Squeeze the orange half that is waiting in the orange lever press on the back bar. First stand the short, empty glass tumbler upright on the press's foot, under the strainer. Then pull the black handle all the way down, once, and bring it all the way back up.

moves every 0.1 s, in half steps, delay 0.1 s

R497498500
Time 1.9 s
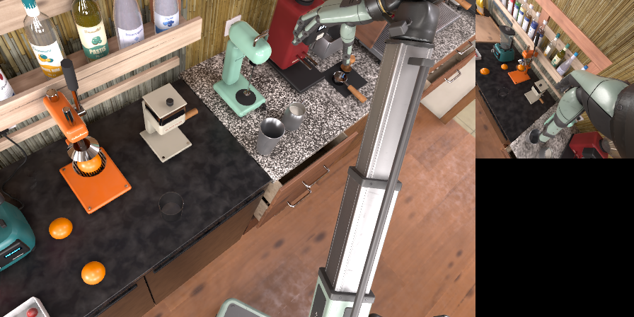C560 R568641401500600500409500541096t515488623i521606624m504606625r487607622e593609376

R493504500500502500500
R487512499500506503500
R477530499500512507500
R464550498501520512500
R452570495503528515500
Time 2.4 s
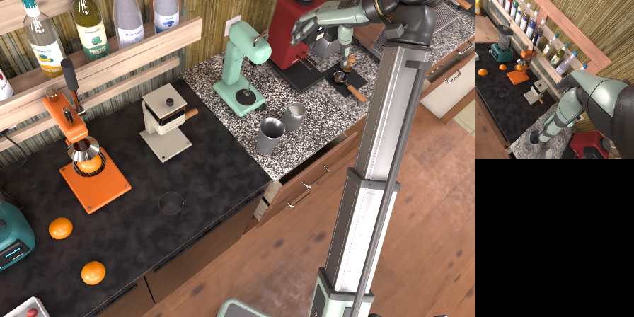C560 R566643401498600500410499544096t515488623i521606624m504606625r487607622e592611375

R441586493504534519500
R437596491503538522500
R434602490503540522500
R436602486505540524500
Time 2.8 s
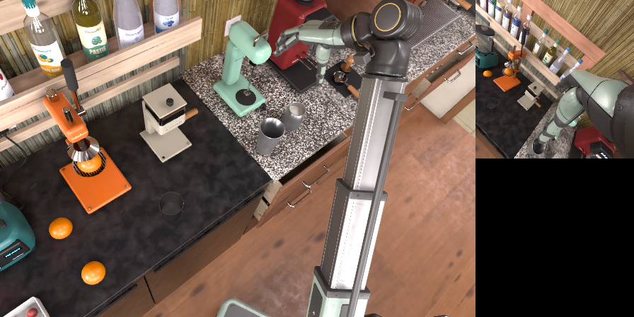C560 R557657400489599502420489559096t515488623i521606624m504606625r487607622e587627368

R435602485505540524500
R437602481505542524500
R439602480503542522500
R439604477503542522500
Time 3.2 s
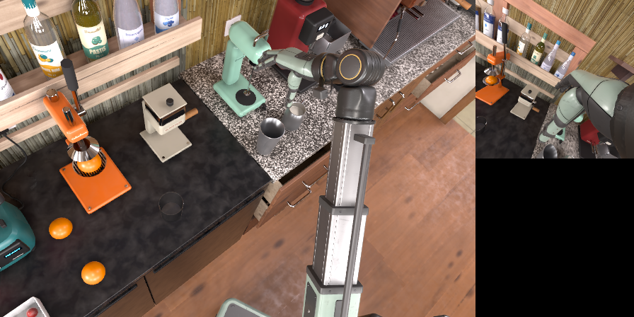C560 R547673398477597508438478575096t515488623i521606624m504606625r487607622e579647357

R441602476505540524500
R440602474505540524500
R443602472505540524500
R444604469502540523500
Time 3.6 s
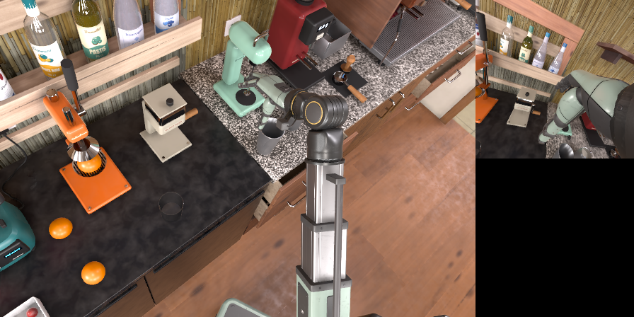C560 R537691395467593517461470587096t515488623i521606624m504606625r487607622e570668344

R445604468503540522500
R446602465503540522500
R446602462505542524500
R448602461505542524500
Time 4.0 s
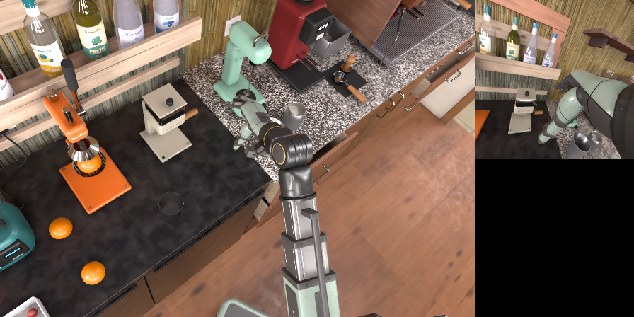C560 R527708390460588527486465593096t515488623i521606624m504606625r487607622e560688332

R447602459505540524500
R448602458503540522500
R449602455502540523500
R452604453502540523500
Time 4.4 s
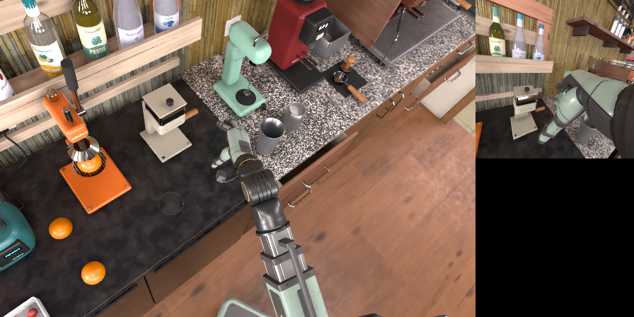C560 R519725384457581539513463592096t515488623i521606624m504606625r487607622e550706319

R454604452503540525500
R452602450505540524500
R454602449503542522500
R455602446503542522500
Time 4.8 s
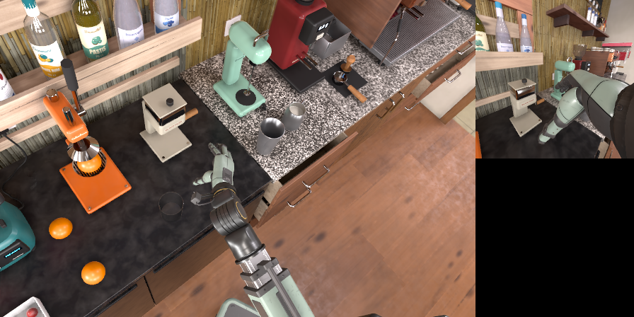C560 R511742377456575550539466585096t515488623i521606624m504606625r487607622e540723308

R456600445502542523500
R458600444503540525500
R459600443503540525500
R460602440502540523500
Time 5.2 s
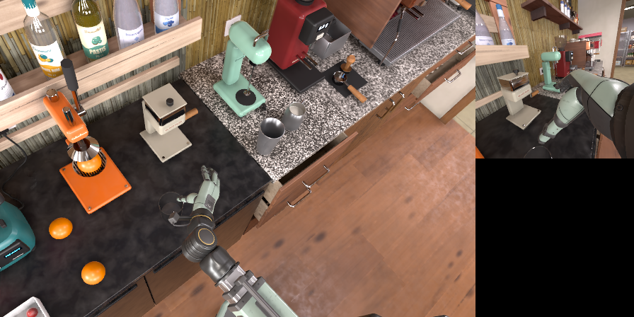C560 R504759368460568562562471573096t515488623i521606624m504606625r487607622e527737299

R460602437502540523500
R462598439502538520500
R465588444502536520500
R473572455500530517500
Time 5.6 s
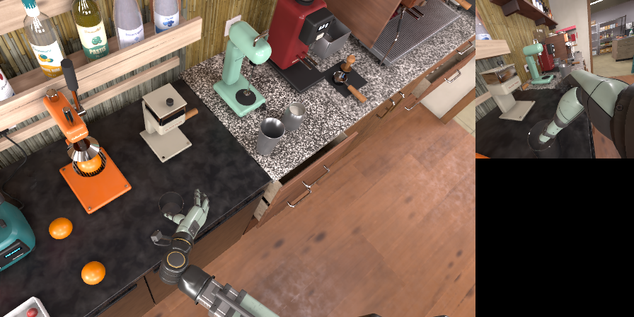C560 R497776358467562571580479556096t515488623i521606624m504606625r487607622e515751292

R481552467499522513500
R489532481
hold
R498506497498502501500
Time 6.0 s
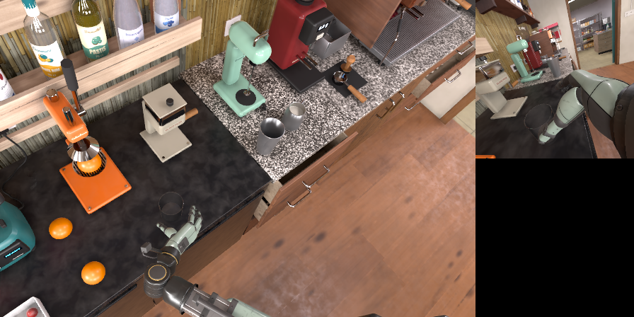C560 R494786352472558576589485543096t515488623i521606624m504606625r487607622e506759288

hold
hold
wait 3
R500500503
hold
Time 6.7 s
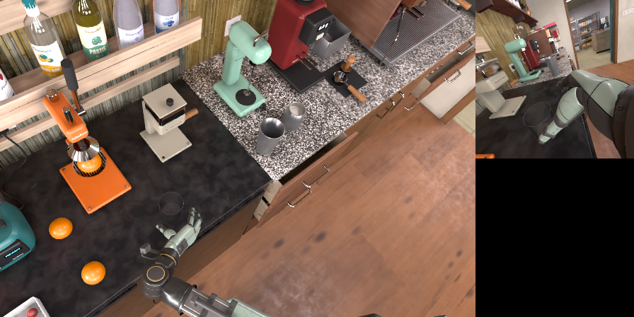C560 R494787351473559576589486543096t515488623i521606624m504606625r487607622e506760288

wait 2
R497508510
R493520517
R489536530
R487548541
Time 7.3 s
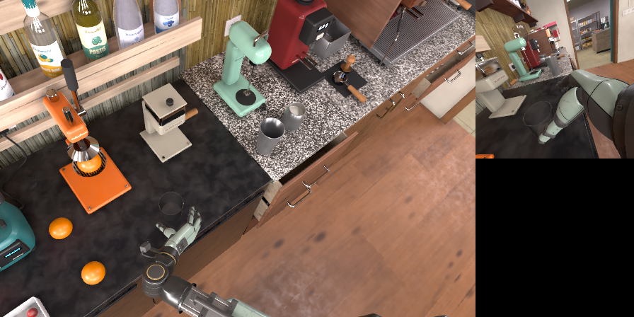C560 R493789353473559576589486543096t515488623i521606624m504606625r487607622e506761289

R485554548
R484552550
R483546549
R484542546
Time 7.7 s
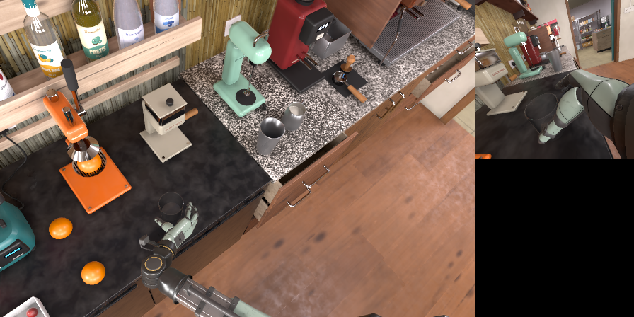C560 R491797361473559576589486543096t515488623i521606624m504606625r487607622e502768295

R486534539
R488528531
R492516520
hold
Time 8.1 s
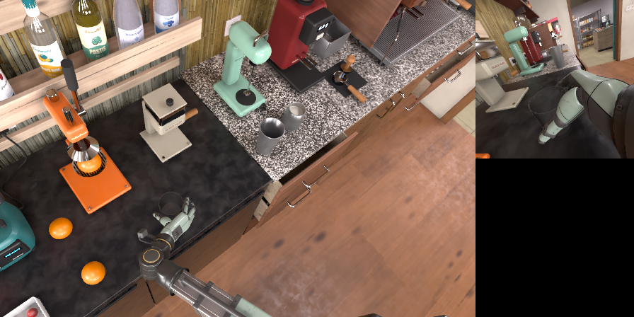C560 R488803367473559576589486543096t515488623i521606624m504606625r487607622e499773301

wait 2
Rt500502501i500499501m500498500r500498500
Rt500505501i500495501m500495500r500495500
Rt500504501
R500500500t500504501i500494501m500495500r500495500
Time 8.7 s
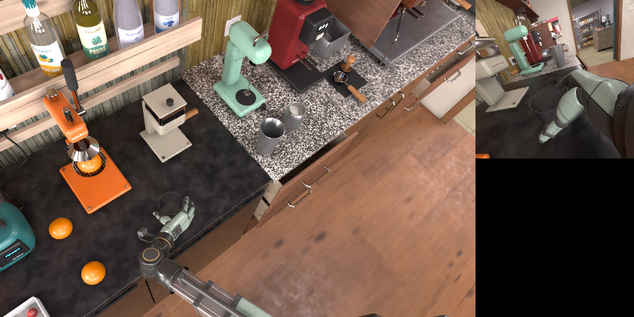C560 R488804368473559576589486543096t515490624i521604625m504604625r488604622e499774302

Rt500506500i500494500m500495500r500495500
Ri500495500m500495500r500495500
Rt500504500i500496500m500495500r500495500
Rt500505500i500495500m500495500r500495500
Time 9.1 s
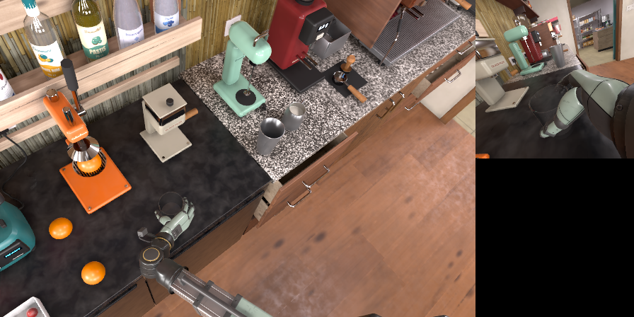C560 R488804368473559576589486543085t515497624i521596625m504598625r488598622e499774302

Rt500506500i500495500m500495500r500495500
Ri500495500m500495500r500495500
Rt500499500i500501500m500495500r500495500
Rm500495500r500495500
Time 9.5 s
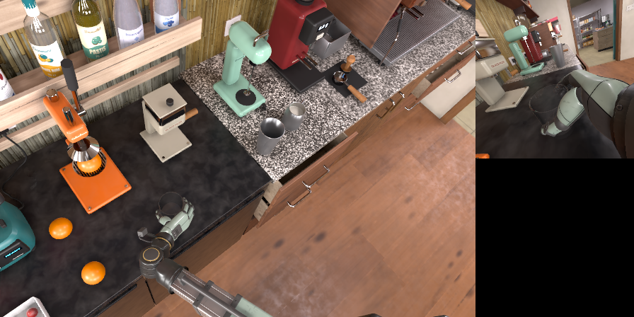C560 R488804368473559576589486543077t515500624i521593625m504592625r488592622e499774302

Rm500495500r500495500
Rm500499500r500495500
Rt500518501i500490501m500496500r500498500
Rt501535498i500481500m500492499
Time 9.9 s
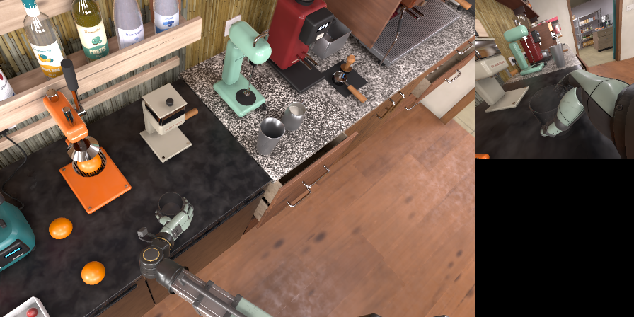C560 R488804368473559576589486543078t515498624i521594625m504588625r488586622e499774302

R498496501t503547493i499474499m500487498r500501500
R498484501m500486498
R498468501t503543492i499472498m500484497r500499500
R489444498500498500500
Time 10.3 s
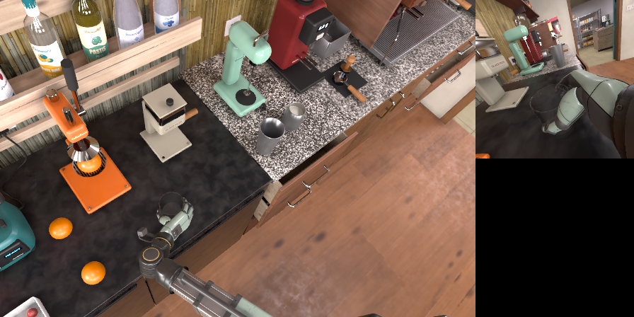C560 R488803368473559576589486543071t514504625i521592625m504589625r488585622e499773302

R475430496500496500500
R443436489500490500500
R410456483500484500500
R383480480500480500500
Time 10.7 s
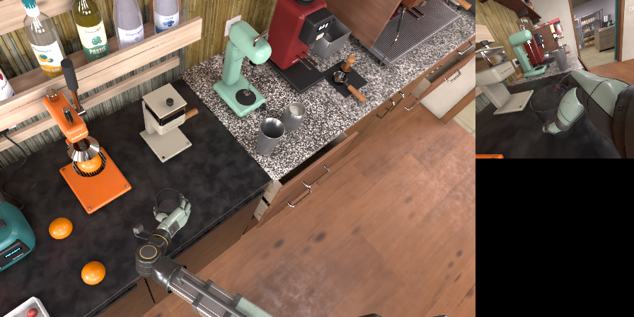C560 R484794367471559575588486545071t514504624i521592625m503588625r488585622e497766302

R369498478500478500500
R366506477500476500500
R367510479500476500500
R375512486500478500500
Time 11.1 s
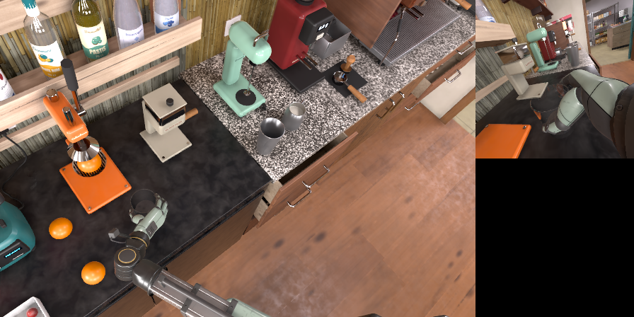C560 R464792363463559571583486555071t514504624i521592625m503588625r488585622e483765299

R389514495500482500500
R415514509500488500500
R443512516500492500500
R469506515
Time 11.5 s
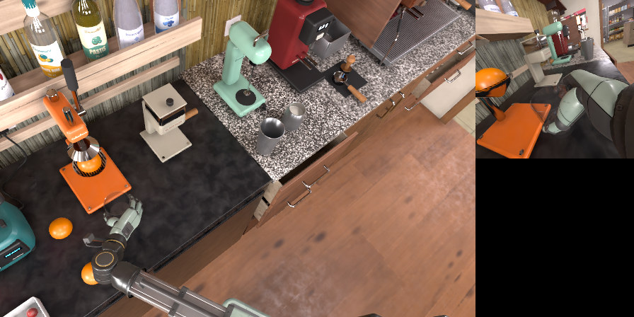C560 R445795362456559567576486563071t514504624i521592625m503588625r488585622e470767299

R487502509
hold
hold
hold
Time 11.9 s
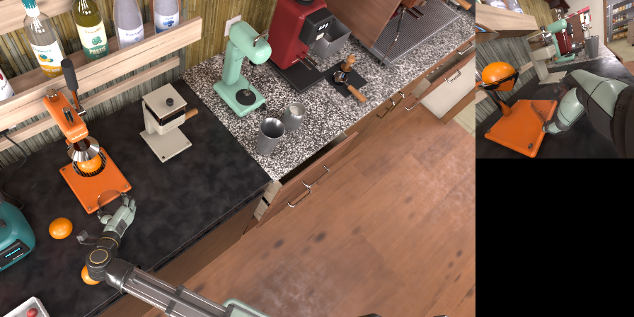C560 R441796364454559566575486564071t514504624i521592625m503588625r488585622e467768301

hold
hold
R502496499
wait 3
R494500509
R488500521
R475502540
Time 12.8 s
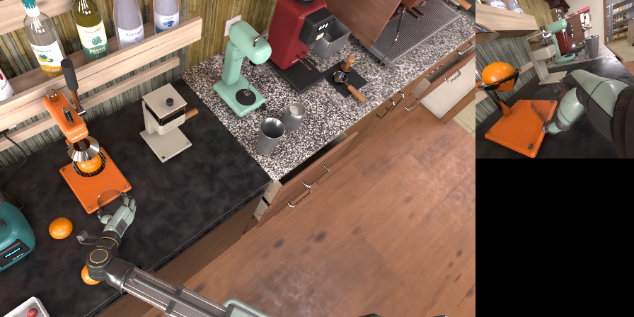C560 R440796364454559566575486564071t514504624i521592625m503588625r488585622e467768301

R465502554
R456502563
R453500568
R453500568
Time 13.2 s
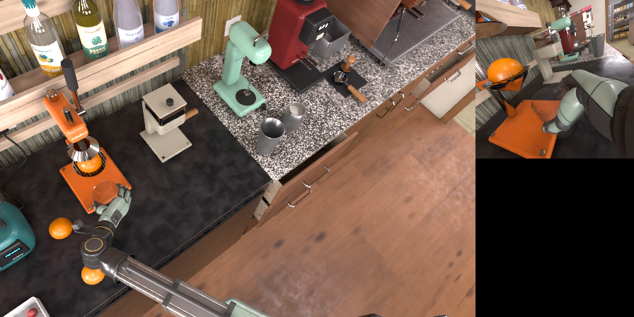C560 R434796373454559566575486564071t514504624i521592625m503588625r488585622e462769308

R454498570
R454500567
R456502563
R468510548
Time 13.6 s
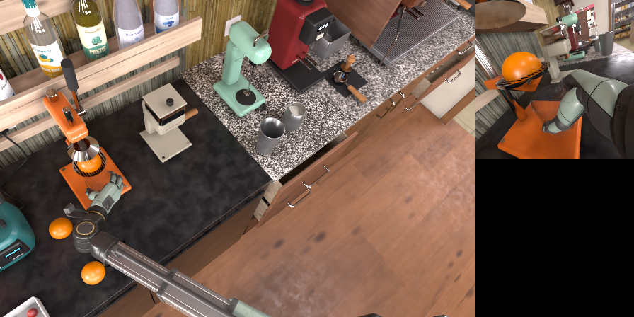C560 R427797384454559566575486564071t514504624i521592625m503588625r488585622e453769319

R482518530
R492516513
hold
hold
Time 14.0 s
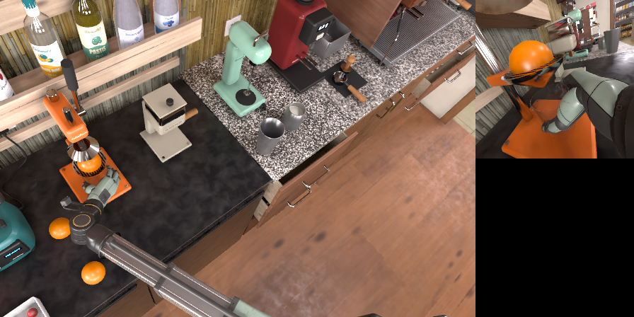C560 R423799389454559566575486564071t515504624i521592625m503588625r488585622e449772324

hold
Rt501522499i499486500m501492499
Rt499500500i499500500m500499500
Rt500499500i500501500m500501500r500501500
hold
Rt500501500m500501500r500502500
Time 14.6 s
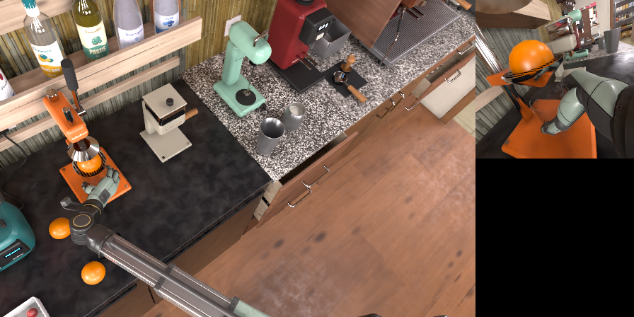C560 R423799389454559566575486564076t516501624i521594625m504590625r488585622e449772324

Rt499500500i500501500r500502500
Rt499496500i500504500m500505500r500506500
Rt499491500i500509500m500508500r500512500
Rt499489499m500511500r500513500
Rt500490499i500507499m500511500r500514500
Ri500503499m500508500r500508500
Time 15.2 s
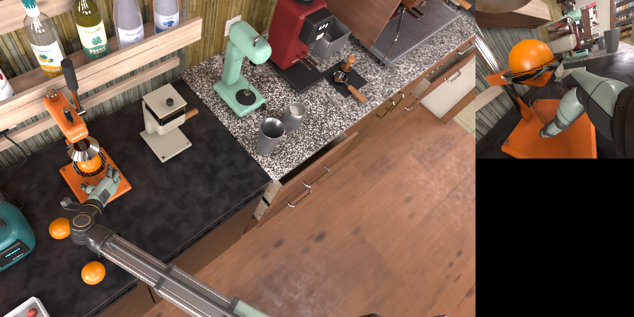C560 R423800389454559566575486564093t515493624i521604625m504598625r488597622e449772324

Rr500506500
hold
hold
Ri500499500
hold
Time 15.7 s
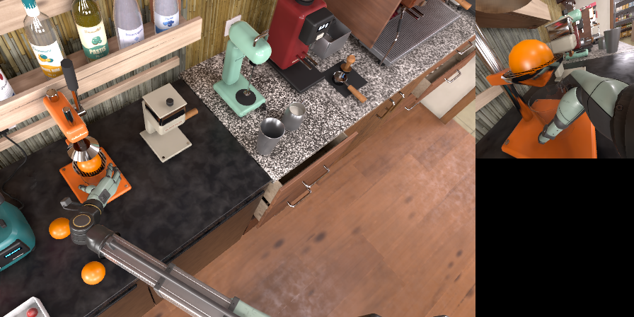C560 R423799389454559566575486564096t515488623i521607624m504606625r488607622e449772324

hold
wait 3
R504498495
R510496486
R522492469
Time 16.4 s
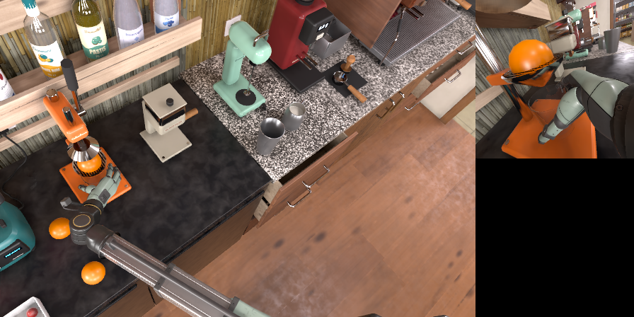C560 R423799389454559566575486564096t515487623i521606624m504606625r488607622e449772324

R534486451
R545478436
R551470427
R554464425
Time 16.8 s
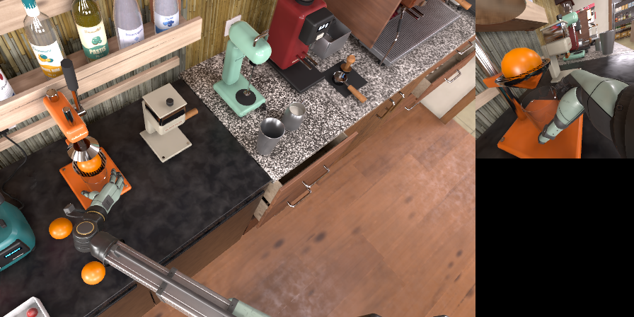C560 R428798382454559566575486564096t515487623i521606624m504606625r488607622e454770318

R553460426
R547464435
R536470450
R521480468
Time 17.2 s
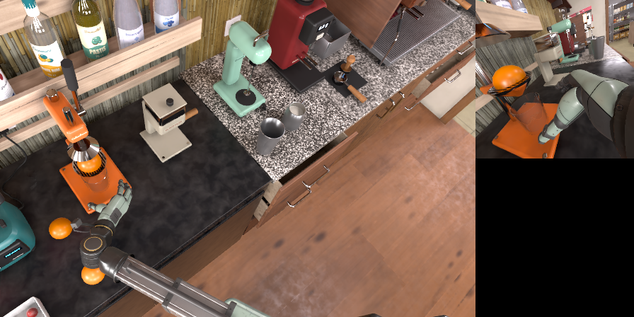C560 R437792370454559566575486564096t515487623i521606624m504606625r488607622e463765306

hold
R504496495
hold
hold
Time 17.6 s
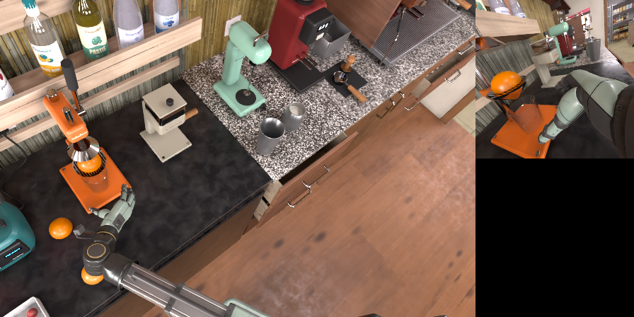C560 R439789366454559566575486564096t515487623i521606624m504606625r488607622e466763303

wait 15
R502486503500496500500t500507502i500493502m500498500r500498500
R505470507500490500500t500511502i500489502m500494500r500494500
R511444512503480500500t500513501i500487501m500491500r500491500
R516420518502472499500t500512500i500488500m500489500r500490500
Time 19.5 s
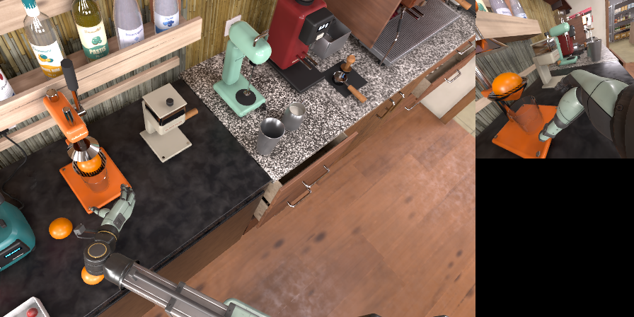C560 R440787366453559565574486566094t515493624i521600626m504604625r488604622e467761303

R522396524502462499500t500510499i500490499m500489500r500490500
R524380527502458499500t500510500i500490500m500489500r500489500
R525372529503454500500t500510500i500490500m500489500r500489500
R524368530503454500500t500507500i500494500m500489500r500489500
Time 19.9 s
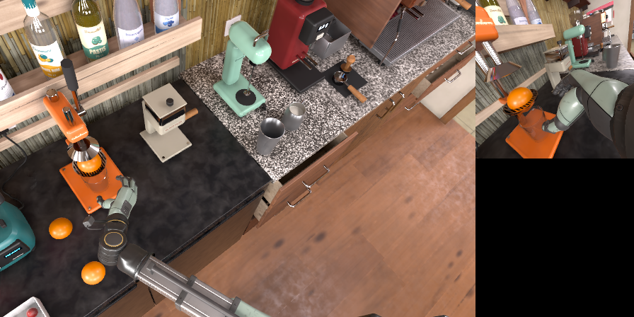C560 R442772369442559556560485579066t515507624i521585625m504590625r488591622e479748306

R524368530504452499500i500495500m500490500r500489500
R524368530504452499500t500503500i500497500m500495500r500495500
R525368531504452499500t500503500m500496500r500496500
R523366533503452500500t500499500m500499500
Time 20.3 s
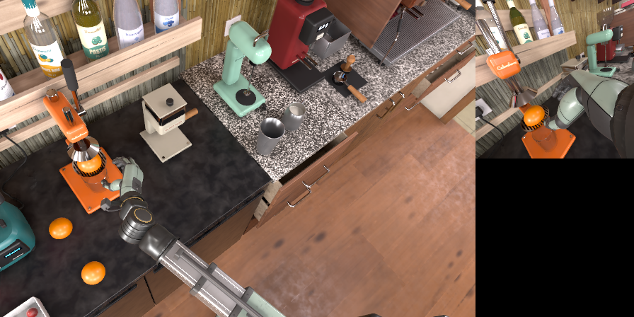C560 R446751373429559539537484592049t515514624i521578625m504578625r488578622e493731314

R523366533503452500500t500508499i500495499m500497499
R522366531504452502500t500501500i500499500m500499500
R522366531506452501500t500504500i500498500m500498500
R519366531506452501500t500499501i500502501m500501501
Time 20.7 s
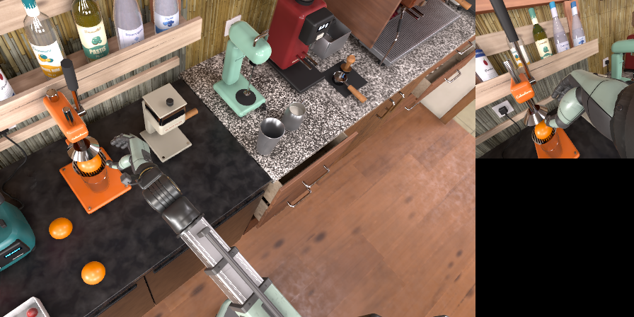C560 R449729378422559519511483598041t515519624i521574625m504576625r488577622e505713325

R518366532503452500500t500499500m500501500
R513366532503452500500
R508368536503450500500
R501370539503450500500
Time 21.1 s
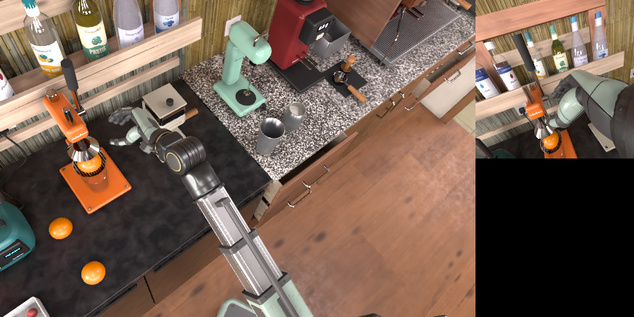C560 R452707382419559499485481597044t515518624i521576626m504576625r488577622e514695339

R488374548503450500500
R473380556503452500500
R450394568503456500500
R427412574502460499500
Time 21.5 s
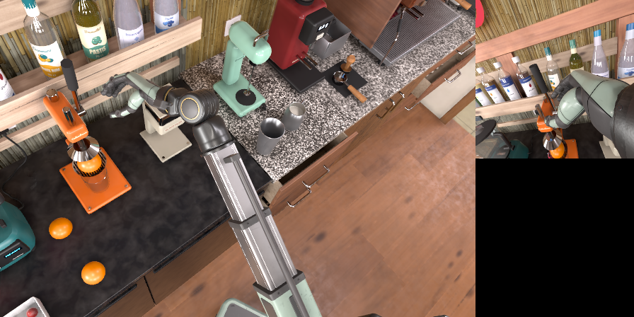C560 R451686389423560477458480589044t515517624i521576626m504576625r488577622e515676359

R409442565502466499500
R400470546500472500500
R410500518500482500500
R424520497
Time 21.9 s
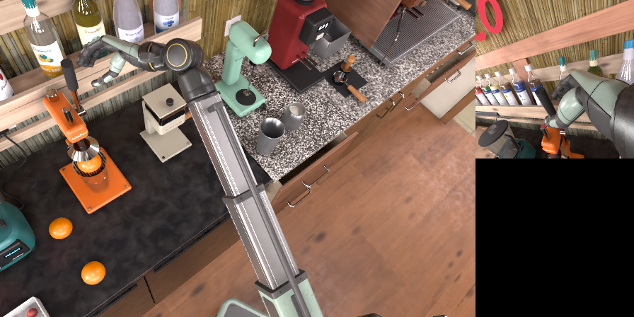C560 R439675399430561462441480578044t515517624i521576626m504576625r488577622e504664380

R444530483501496502500
R459528480
R475520486
hold
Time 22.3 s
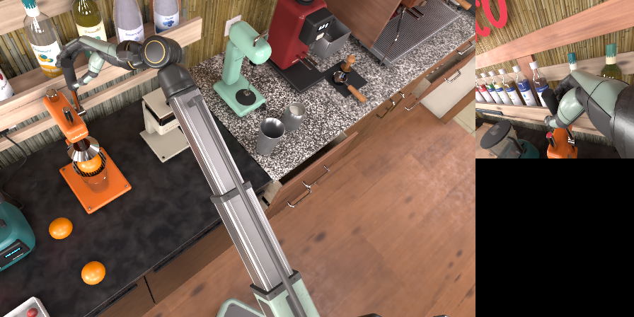C560 R428679398431560459437479575044t515517624i521576626m504576625r488577622e494667381

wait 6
R499498498
hold
hold
Rt500503500i500495499m500497500r500496500
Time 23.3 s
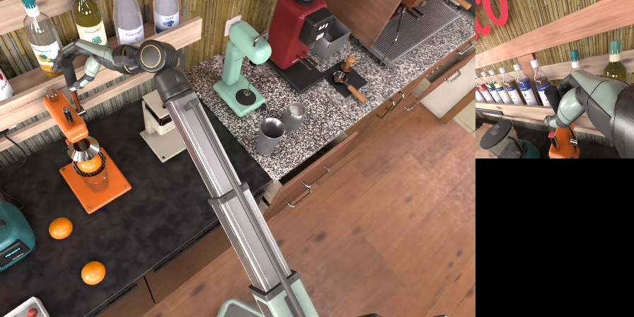C560 R426680397431560459437479575044t515517624i521576626m504576625r488577622e493669380

R499500498t500505500i500494499m500495500r500495500
Ri500494500r500494500
Rt500504500i500496500m500495500r500494500
R500500500t500504500i500496500m500495500r500494500
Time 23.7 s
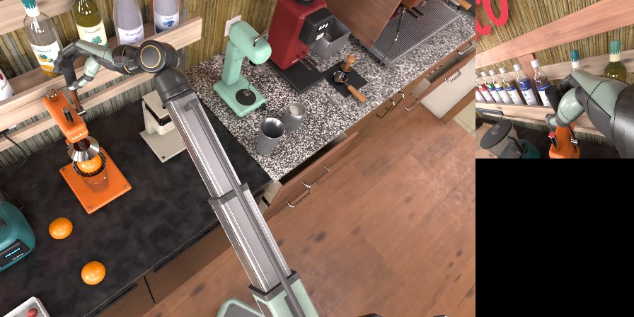C560 R426680397431560459437479575035t515521624i521570625m504572625r488571622e493669380

R502500499i500495500m500495500r500494500
R504500495504500502500t500504500m500495500r500494500
R507502493505500504500t500504500i500496500m500495500r500494500
R510504486507500507500t500504500i500495500m500495500r500499499
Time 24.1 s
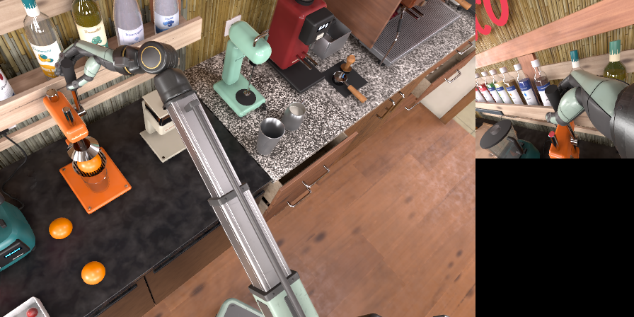C560 R427680396431560460437478575025t515525624i521565625m504566625r488566622e493669380

R517506478511500509500t500504500i500495500m501500500
R526512467518500514500t500504500i500495500m500501500r500500499
R538518456525500521500t499504500i500495500
R545528446531500527500t499504500i500495500r500499500
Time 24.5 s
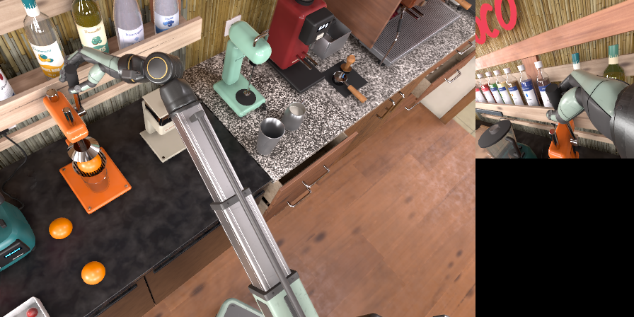C560 R429682393427559465439468573018t516530624i521559626m504566626r487567622e496672376

R549534441534500530500t500504500i500500499
R549542441538500532500t500504500i500501499
R547548442538500532500t500504500
R547554445538502532500t500504500
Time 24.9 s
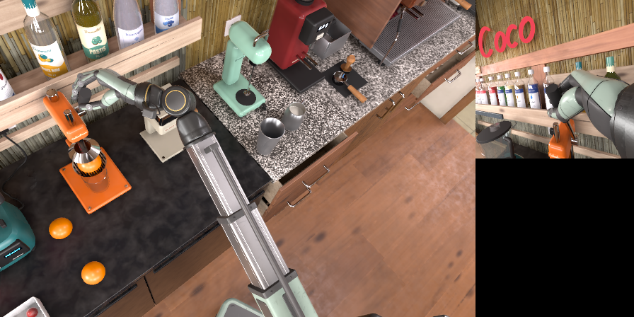C560 R437687384418551475446445564013t515535624i521559625m504566626r487567622e506686364

R545560449538502532500t500504500i500501500
R541564451538500532500t500501500
R536568455539500534500t501506498i500496499m500496499r500497499
R533574460539500534500t501513495i499491498m501493498r501495499
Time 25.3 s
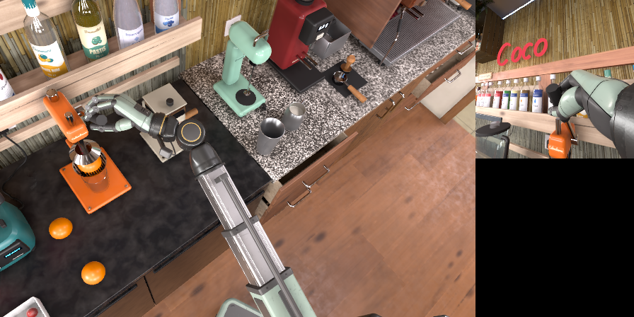C560 R443696376409540486459423549012t515537625i521561625m504567626r487568622e514704354

R531576464538500532500t502518492i499488496m501491497r501495498
R527580469538500532500i499490496r501494498
R525582473538500532500t501516494i500491497
R521584478539500534500i500493498r500495499
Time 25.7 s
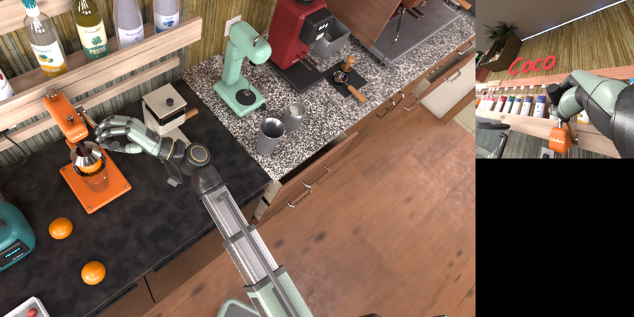C560 R448708370403525493474408530006t516540623i520556624m504565626r487568622e517723349

R517584483538500532500
R514586488538500532500
R510584493536500531500
R507576495532500528500
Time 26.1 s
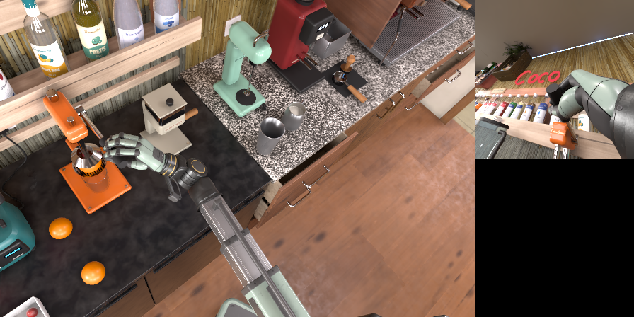C560 R450721368400508497492401509006t515540623i521557624m504565626r487568622e517743349

R504564499526500523500
R503552500523500518500
R501542502518500514500
R501532502513500511500
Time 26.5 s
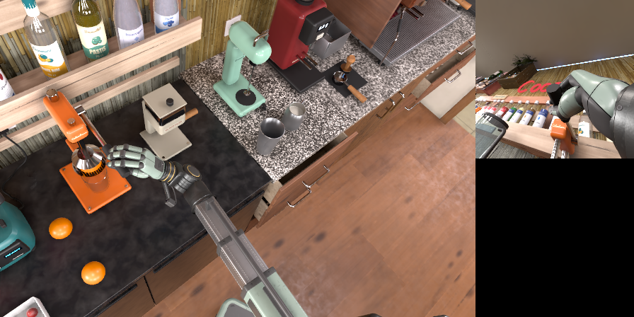C560 R450731368400495497505400494007t515540623i521557624m504565626r487568622e514757353

R501524502510498507500
R501520502t501513494i500489496m500491496
Rt502514494i499488496m500492497r501495499
hold
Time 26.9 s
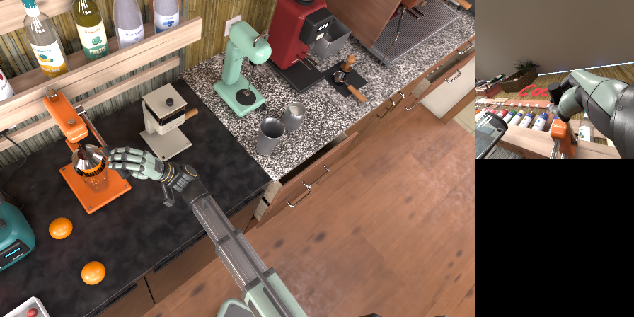C560 R450733368401491496510401488007t516543622i521562625m504568626r486570622e511761356

R503514500500500500500
hold
hold
hold
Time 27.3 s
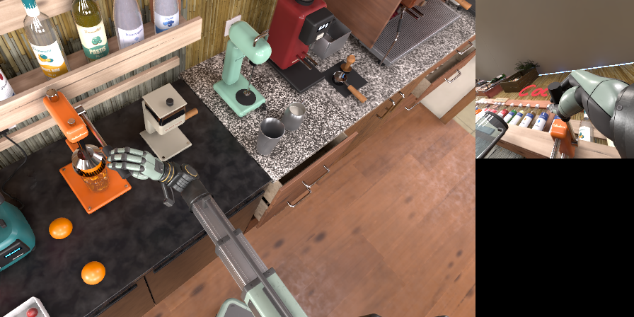C560 R450733368401491496510401488006t516544622i520563625m504568626r486571623e511762356

hold
hold
hold
hold
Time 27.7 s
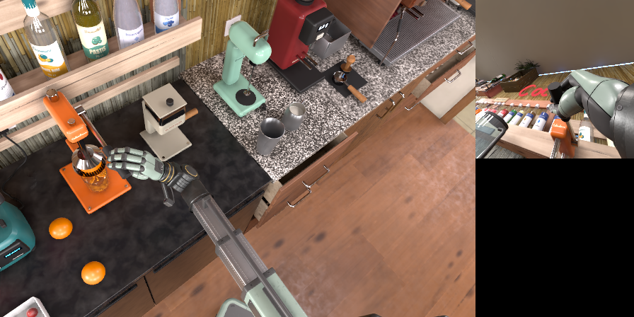C560 R450733368401491496510401488006t516544622i520563625m504568626r486571623e511762356

hold
hold
hold
hold
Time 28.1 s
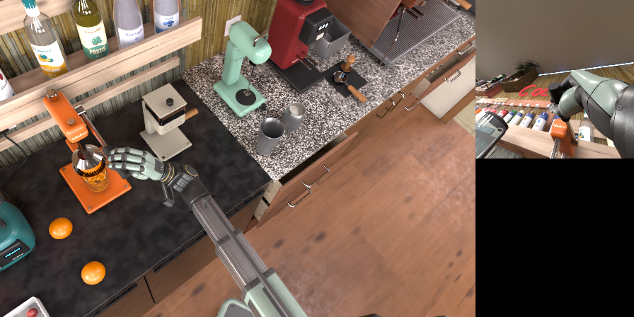C560 R450733368401491496510401488006t516544622i520563625m504568626r486571623e511762356

hold
hold
hold
hold
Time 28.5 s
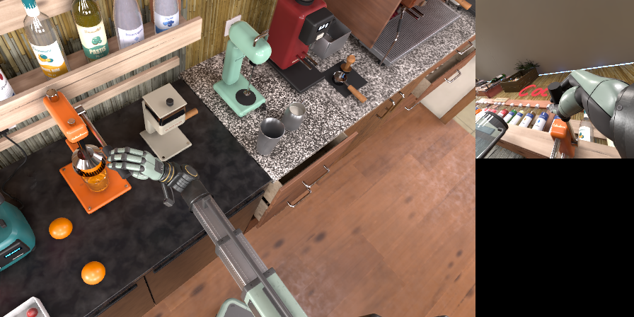C560 R450733368401491496510401488006t516544622i520563625m504568626r486571623e511762356

hold
hold
hold
hold
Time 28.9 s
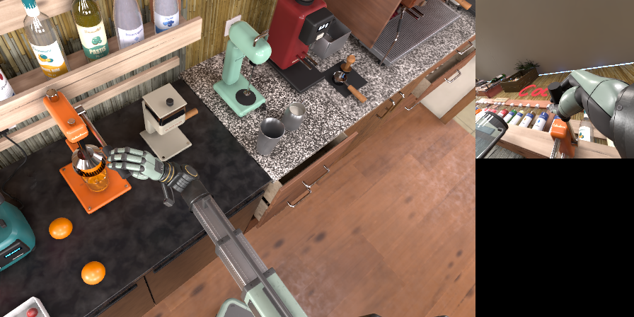C560 R450733368401491496510401488006t516544622i520563625m504568626r486571623e511762356

hold
hold
hold
hold
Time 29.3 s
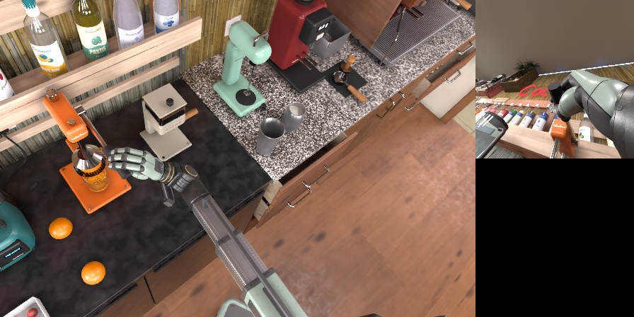C560 R450733368401491496510401488006t516544622i520563625m504568626r486571623e511762356

hold
hold
hold
hold
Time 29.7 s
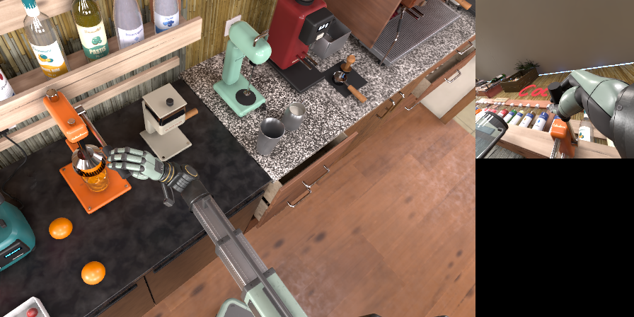C560 R450733368401491496510401488006t516544622i520563625m504568626r486571623e511762356

hold
hold
hold
hold
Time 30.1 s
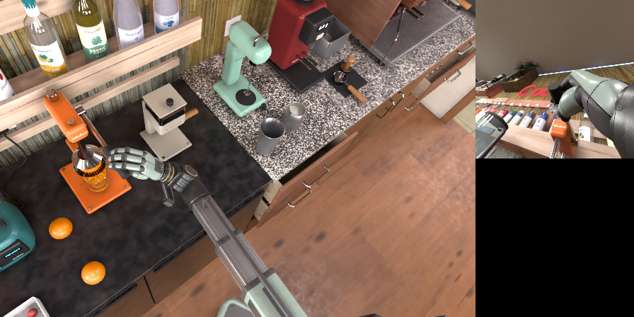C560 R450733368401491496510401488006t516544622i520563625m504568626r486571623e511762356

hold
hold
hold
hold
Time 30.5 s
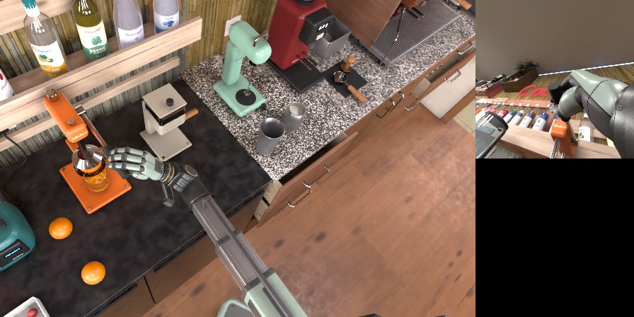C560 R450733368401491496510401488006t516544622i520563625m504568626r486571623e511762356

hold
hold
hold
hold
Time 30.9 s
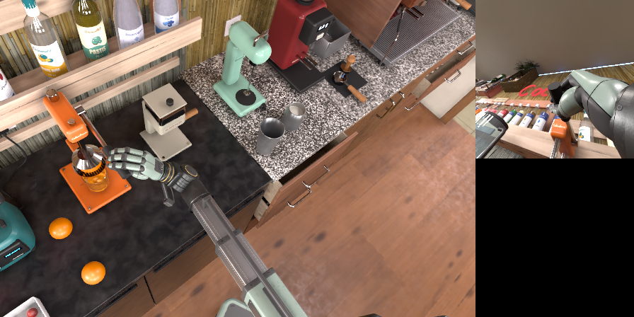C560 R450733368401491496510401488006t516544622i520563625m504568626r486571623e511762356

hold
hold
hold
hold
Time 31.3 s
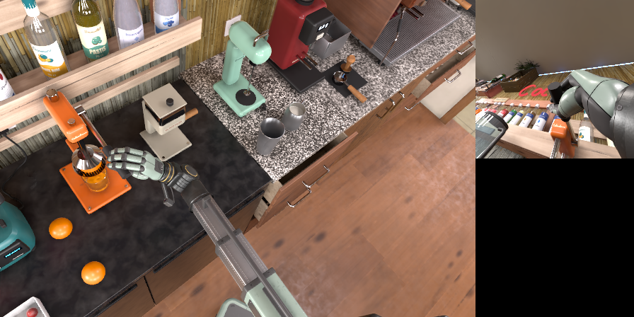C560 R450733368401491496510401488006t516544622i520563625m504568626r486571623e511762356

hold
hold
R503508500497500500500
R503502500495500496500
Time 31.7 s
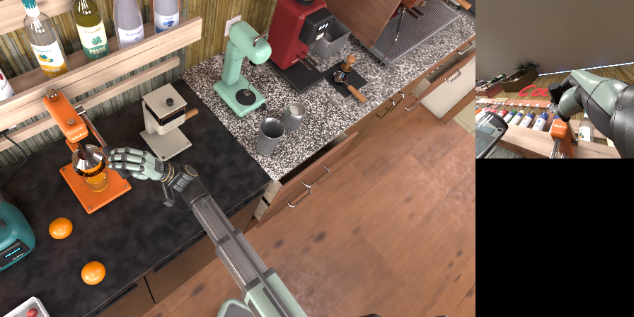C560 R450733368401491496510401488006t516544622i520563625m504568626r486571623e511762356

R504494499491500494500
R504484499489500491500
R504466499482500486500
R504444499475500479500t501515493i500491497m500493497r501496499
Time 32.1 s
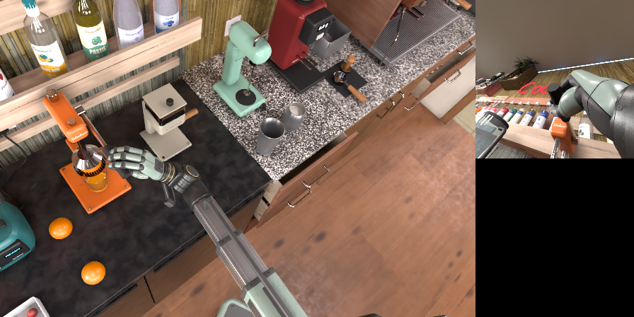C560 R450732368400495497506400493006t516542623i520559625m504566626r487570622e513760355

R504428502467500474500
R499418506462500471500
R495414511461500469500i500493498m500494498
R492412516460500467500
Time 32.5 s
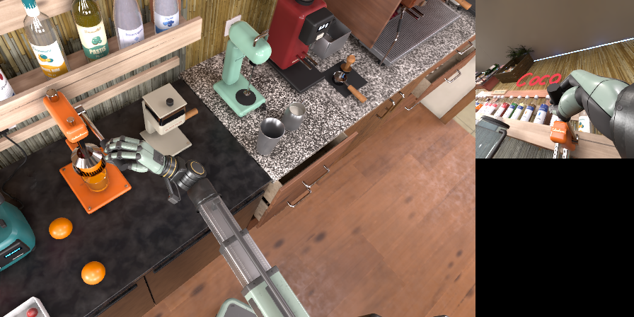C560 R450721368400509496491401510005t516542623i521558624m504566626r487569622e516746350

R488414521460500467500
R483416524460502467500
R478418531461502469500
R474418536461502469500
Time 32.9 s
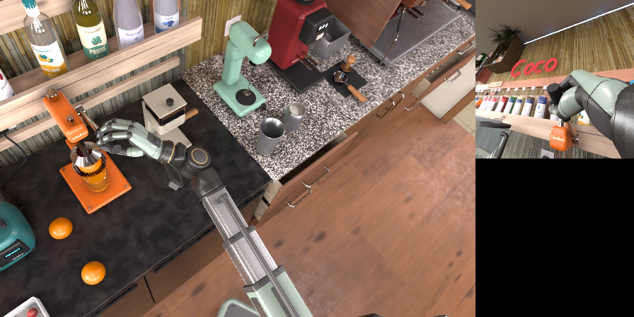C560 R447707370404526492472409532005t516542623i521558625m504566626r487570622e518727349

R470422541460502467500
R468426545460502467500
R464430550460502467500
R461434552460502467500
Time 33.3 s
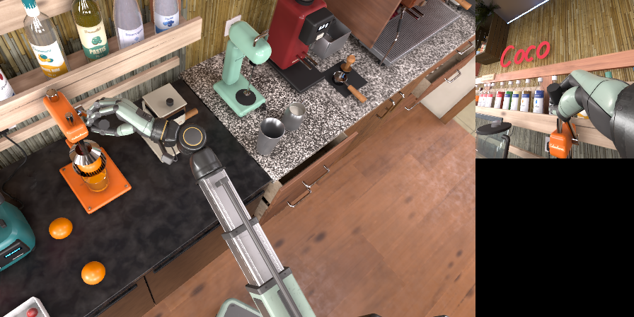C560 R443696376410541485457425550005t516542622i521558625m504566626r487570622e514707353

R457440557460502467500
R454444560460502467500
R452450564460502467500
R450458565460502467500
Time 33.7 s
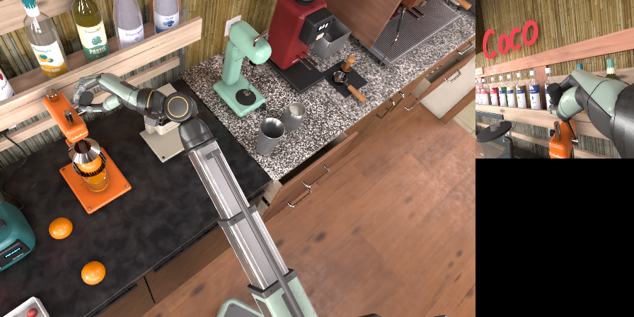C560 R436686385419552474445447565005t516542622i521558625m504566626r487569622e507689362

R454464562462502468500
R457472557468500472500t502516493r500497499
R466480546474500477500
R477488533481500484500
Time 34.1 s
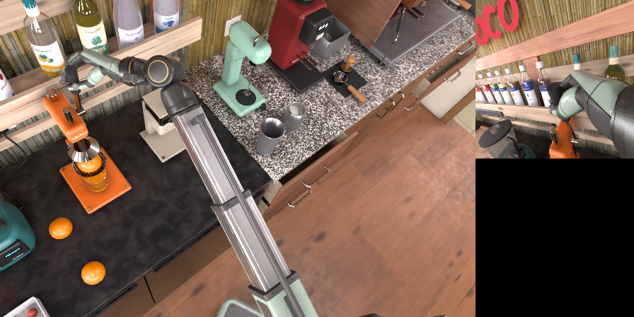C560 R428681394428559463438471573005t517542622i521558625m504566626r487569622e497673374

R488492521489502491500
hold
Ri500497499r500499500
hold
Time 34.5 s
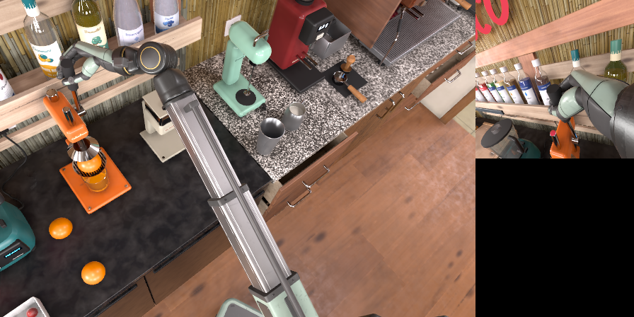C560 R426680396431560459437479575005t516540623i521556624m504565625r487568621e493669379

hold
R499498508t501509497i500499500m500498500
R499498508500500500500t500499500m500499500
Ri500501500m500501500r500501500
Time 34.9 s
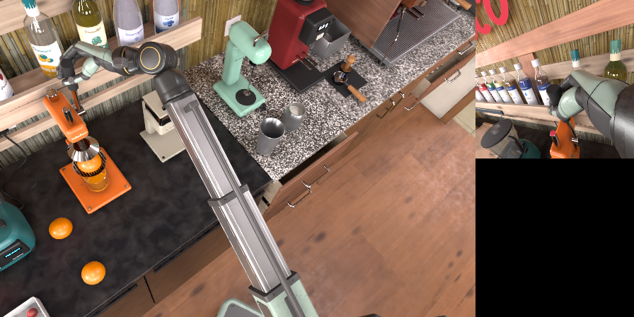C560 R426680396431560460437479575007t516539623i521556624m504565626r487569622e493669379

R499498506
Rt500501500i500502500m500502500r500502500
R502498503t500502499m500502500r500502500
R510492507t499497499i500505500m500505500r500505500
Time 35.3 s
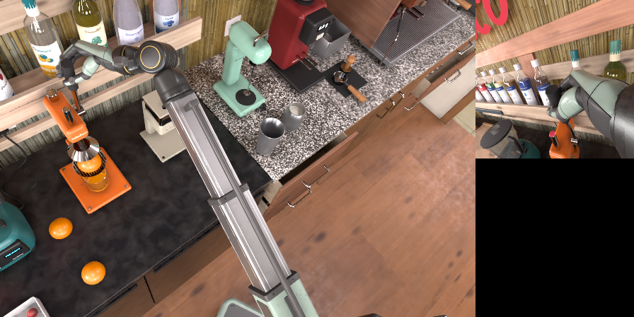C560 R426680396431560460437479575012t517535624i521558624m504566626r487570622e493669380

R520482515t499489500i500510501m500508500r500508500
R536466523t498483500i500514501m500510500r500510500
R549454531t498479500i500516501m500511500r500511500
R564446531t499484500i500514501m500511500r501511500
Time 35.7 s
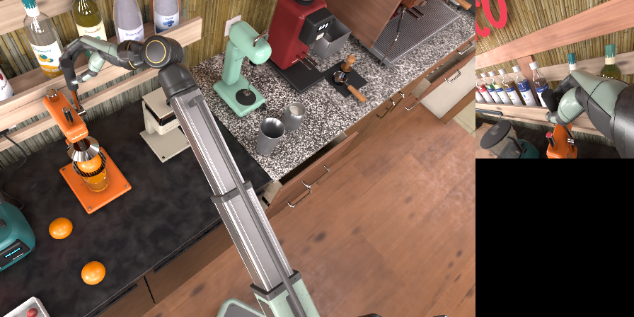C560 R430677399431560460437479575035t515523624i521569625m504575626r487579622e495666381

R573444524t500489500i500512500m500511499r501512500
R582446508t500492501i500511500m500511500r500511500
R584452494t500492501i500510500m500510500r500510500
R574460487t500494500i500507500m500506500r500506500
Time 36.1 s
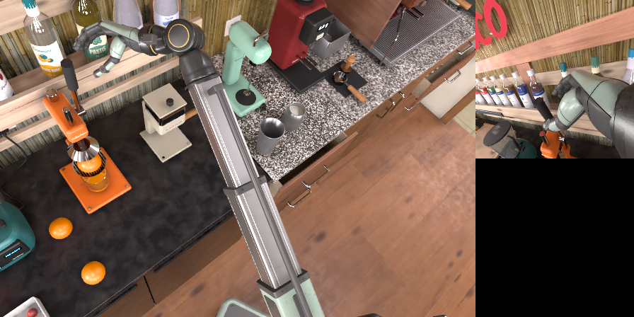C560 R442668402431560460437479575065t515507625i521585626m504589625r487593622e505659385

R554472486m500502500r500502500
R531484492m500499500r500499500
Rm500498500r500498500
Rr500497500
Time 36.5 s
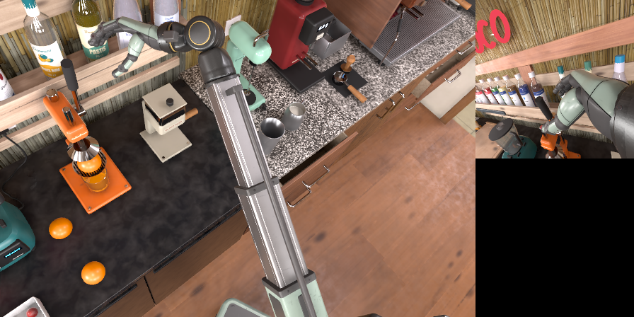C560 R451664400431560460438479575073t515503624i521590626m504592626r488597622e514654383

Rr500497500
Rr500497500
Rr500497500
hold
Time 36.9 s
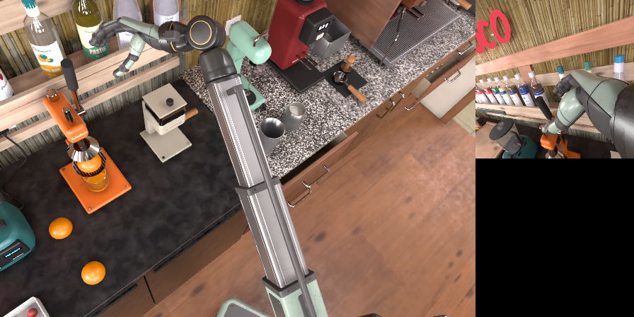C560 R452663400431560459437479575073t515503624i521590626m504591625r488593622e515654383

hold
hold
R499498498
hold
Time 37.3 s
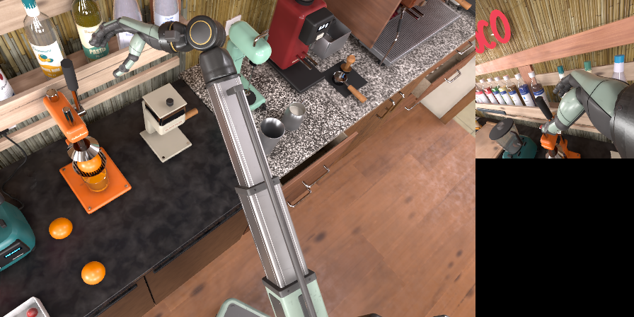C560 R452664400431560459437479575073t515503624i521590626m504591625r488592622e515654383

hold
hold
hold
hold
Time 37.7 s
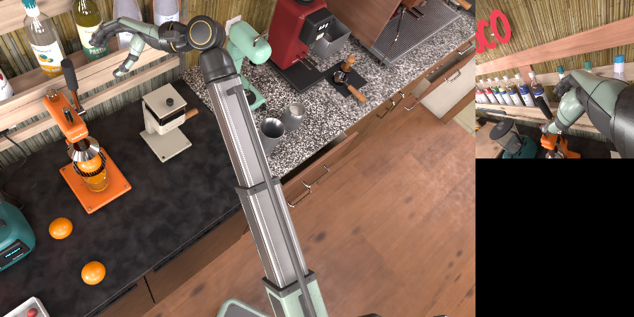C560 R452663400431560459437479575073t515503624i521590626m504591625r488592622e515654383

hold
hold
hold
hold
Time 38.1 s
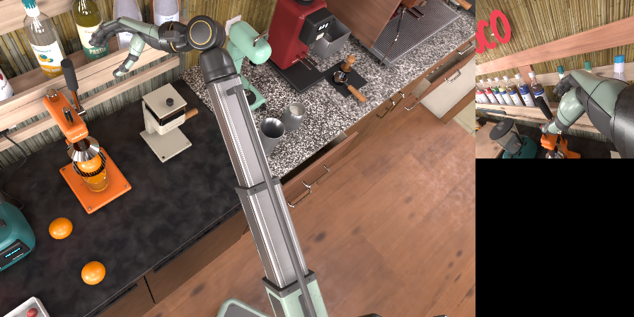C560 R452663400431560459437479575073t515503624i521590626m504591625r488592622e515654383

done
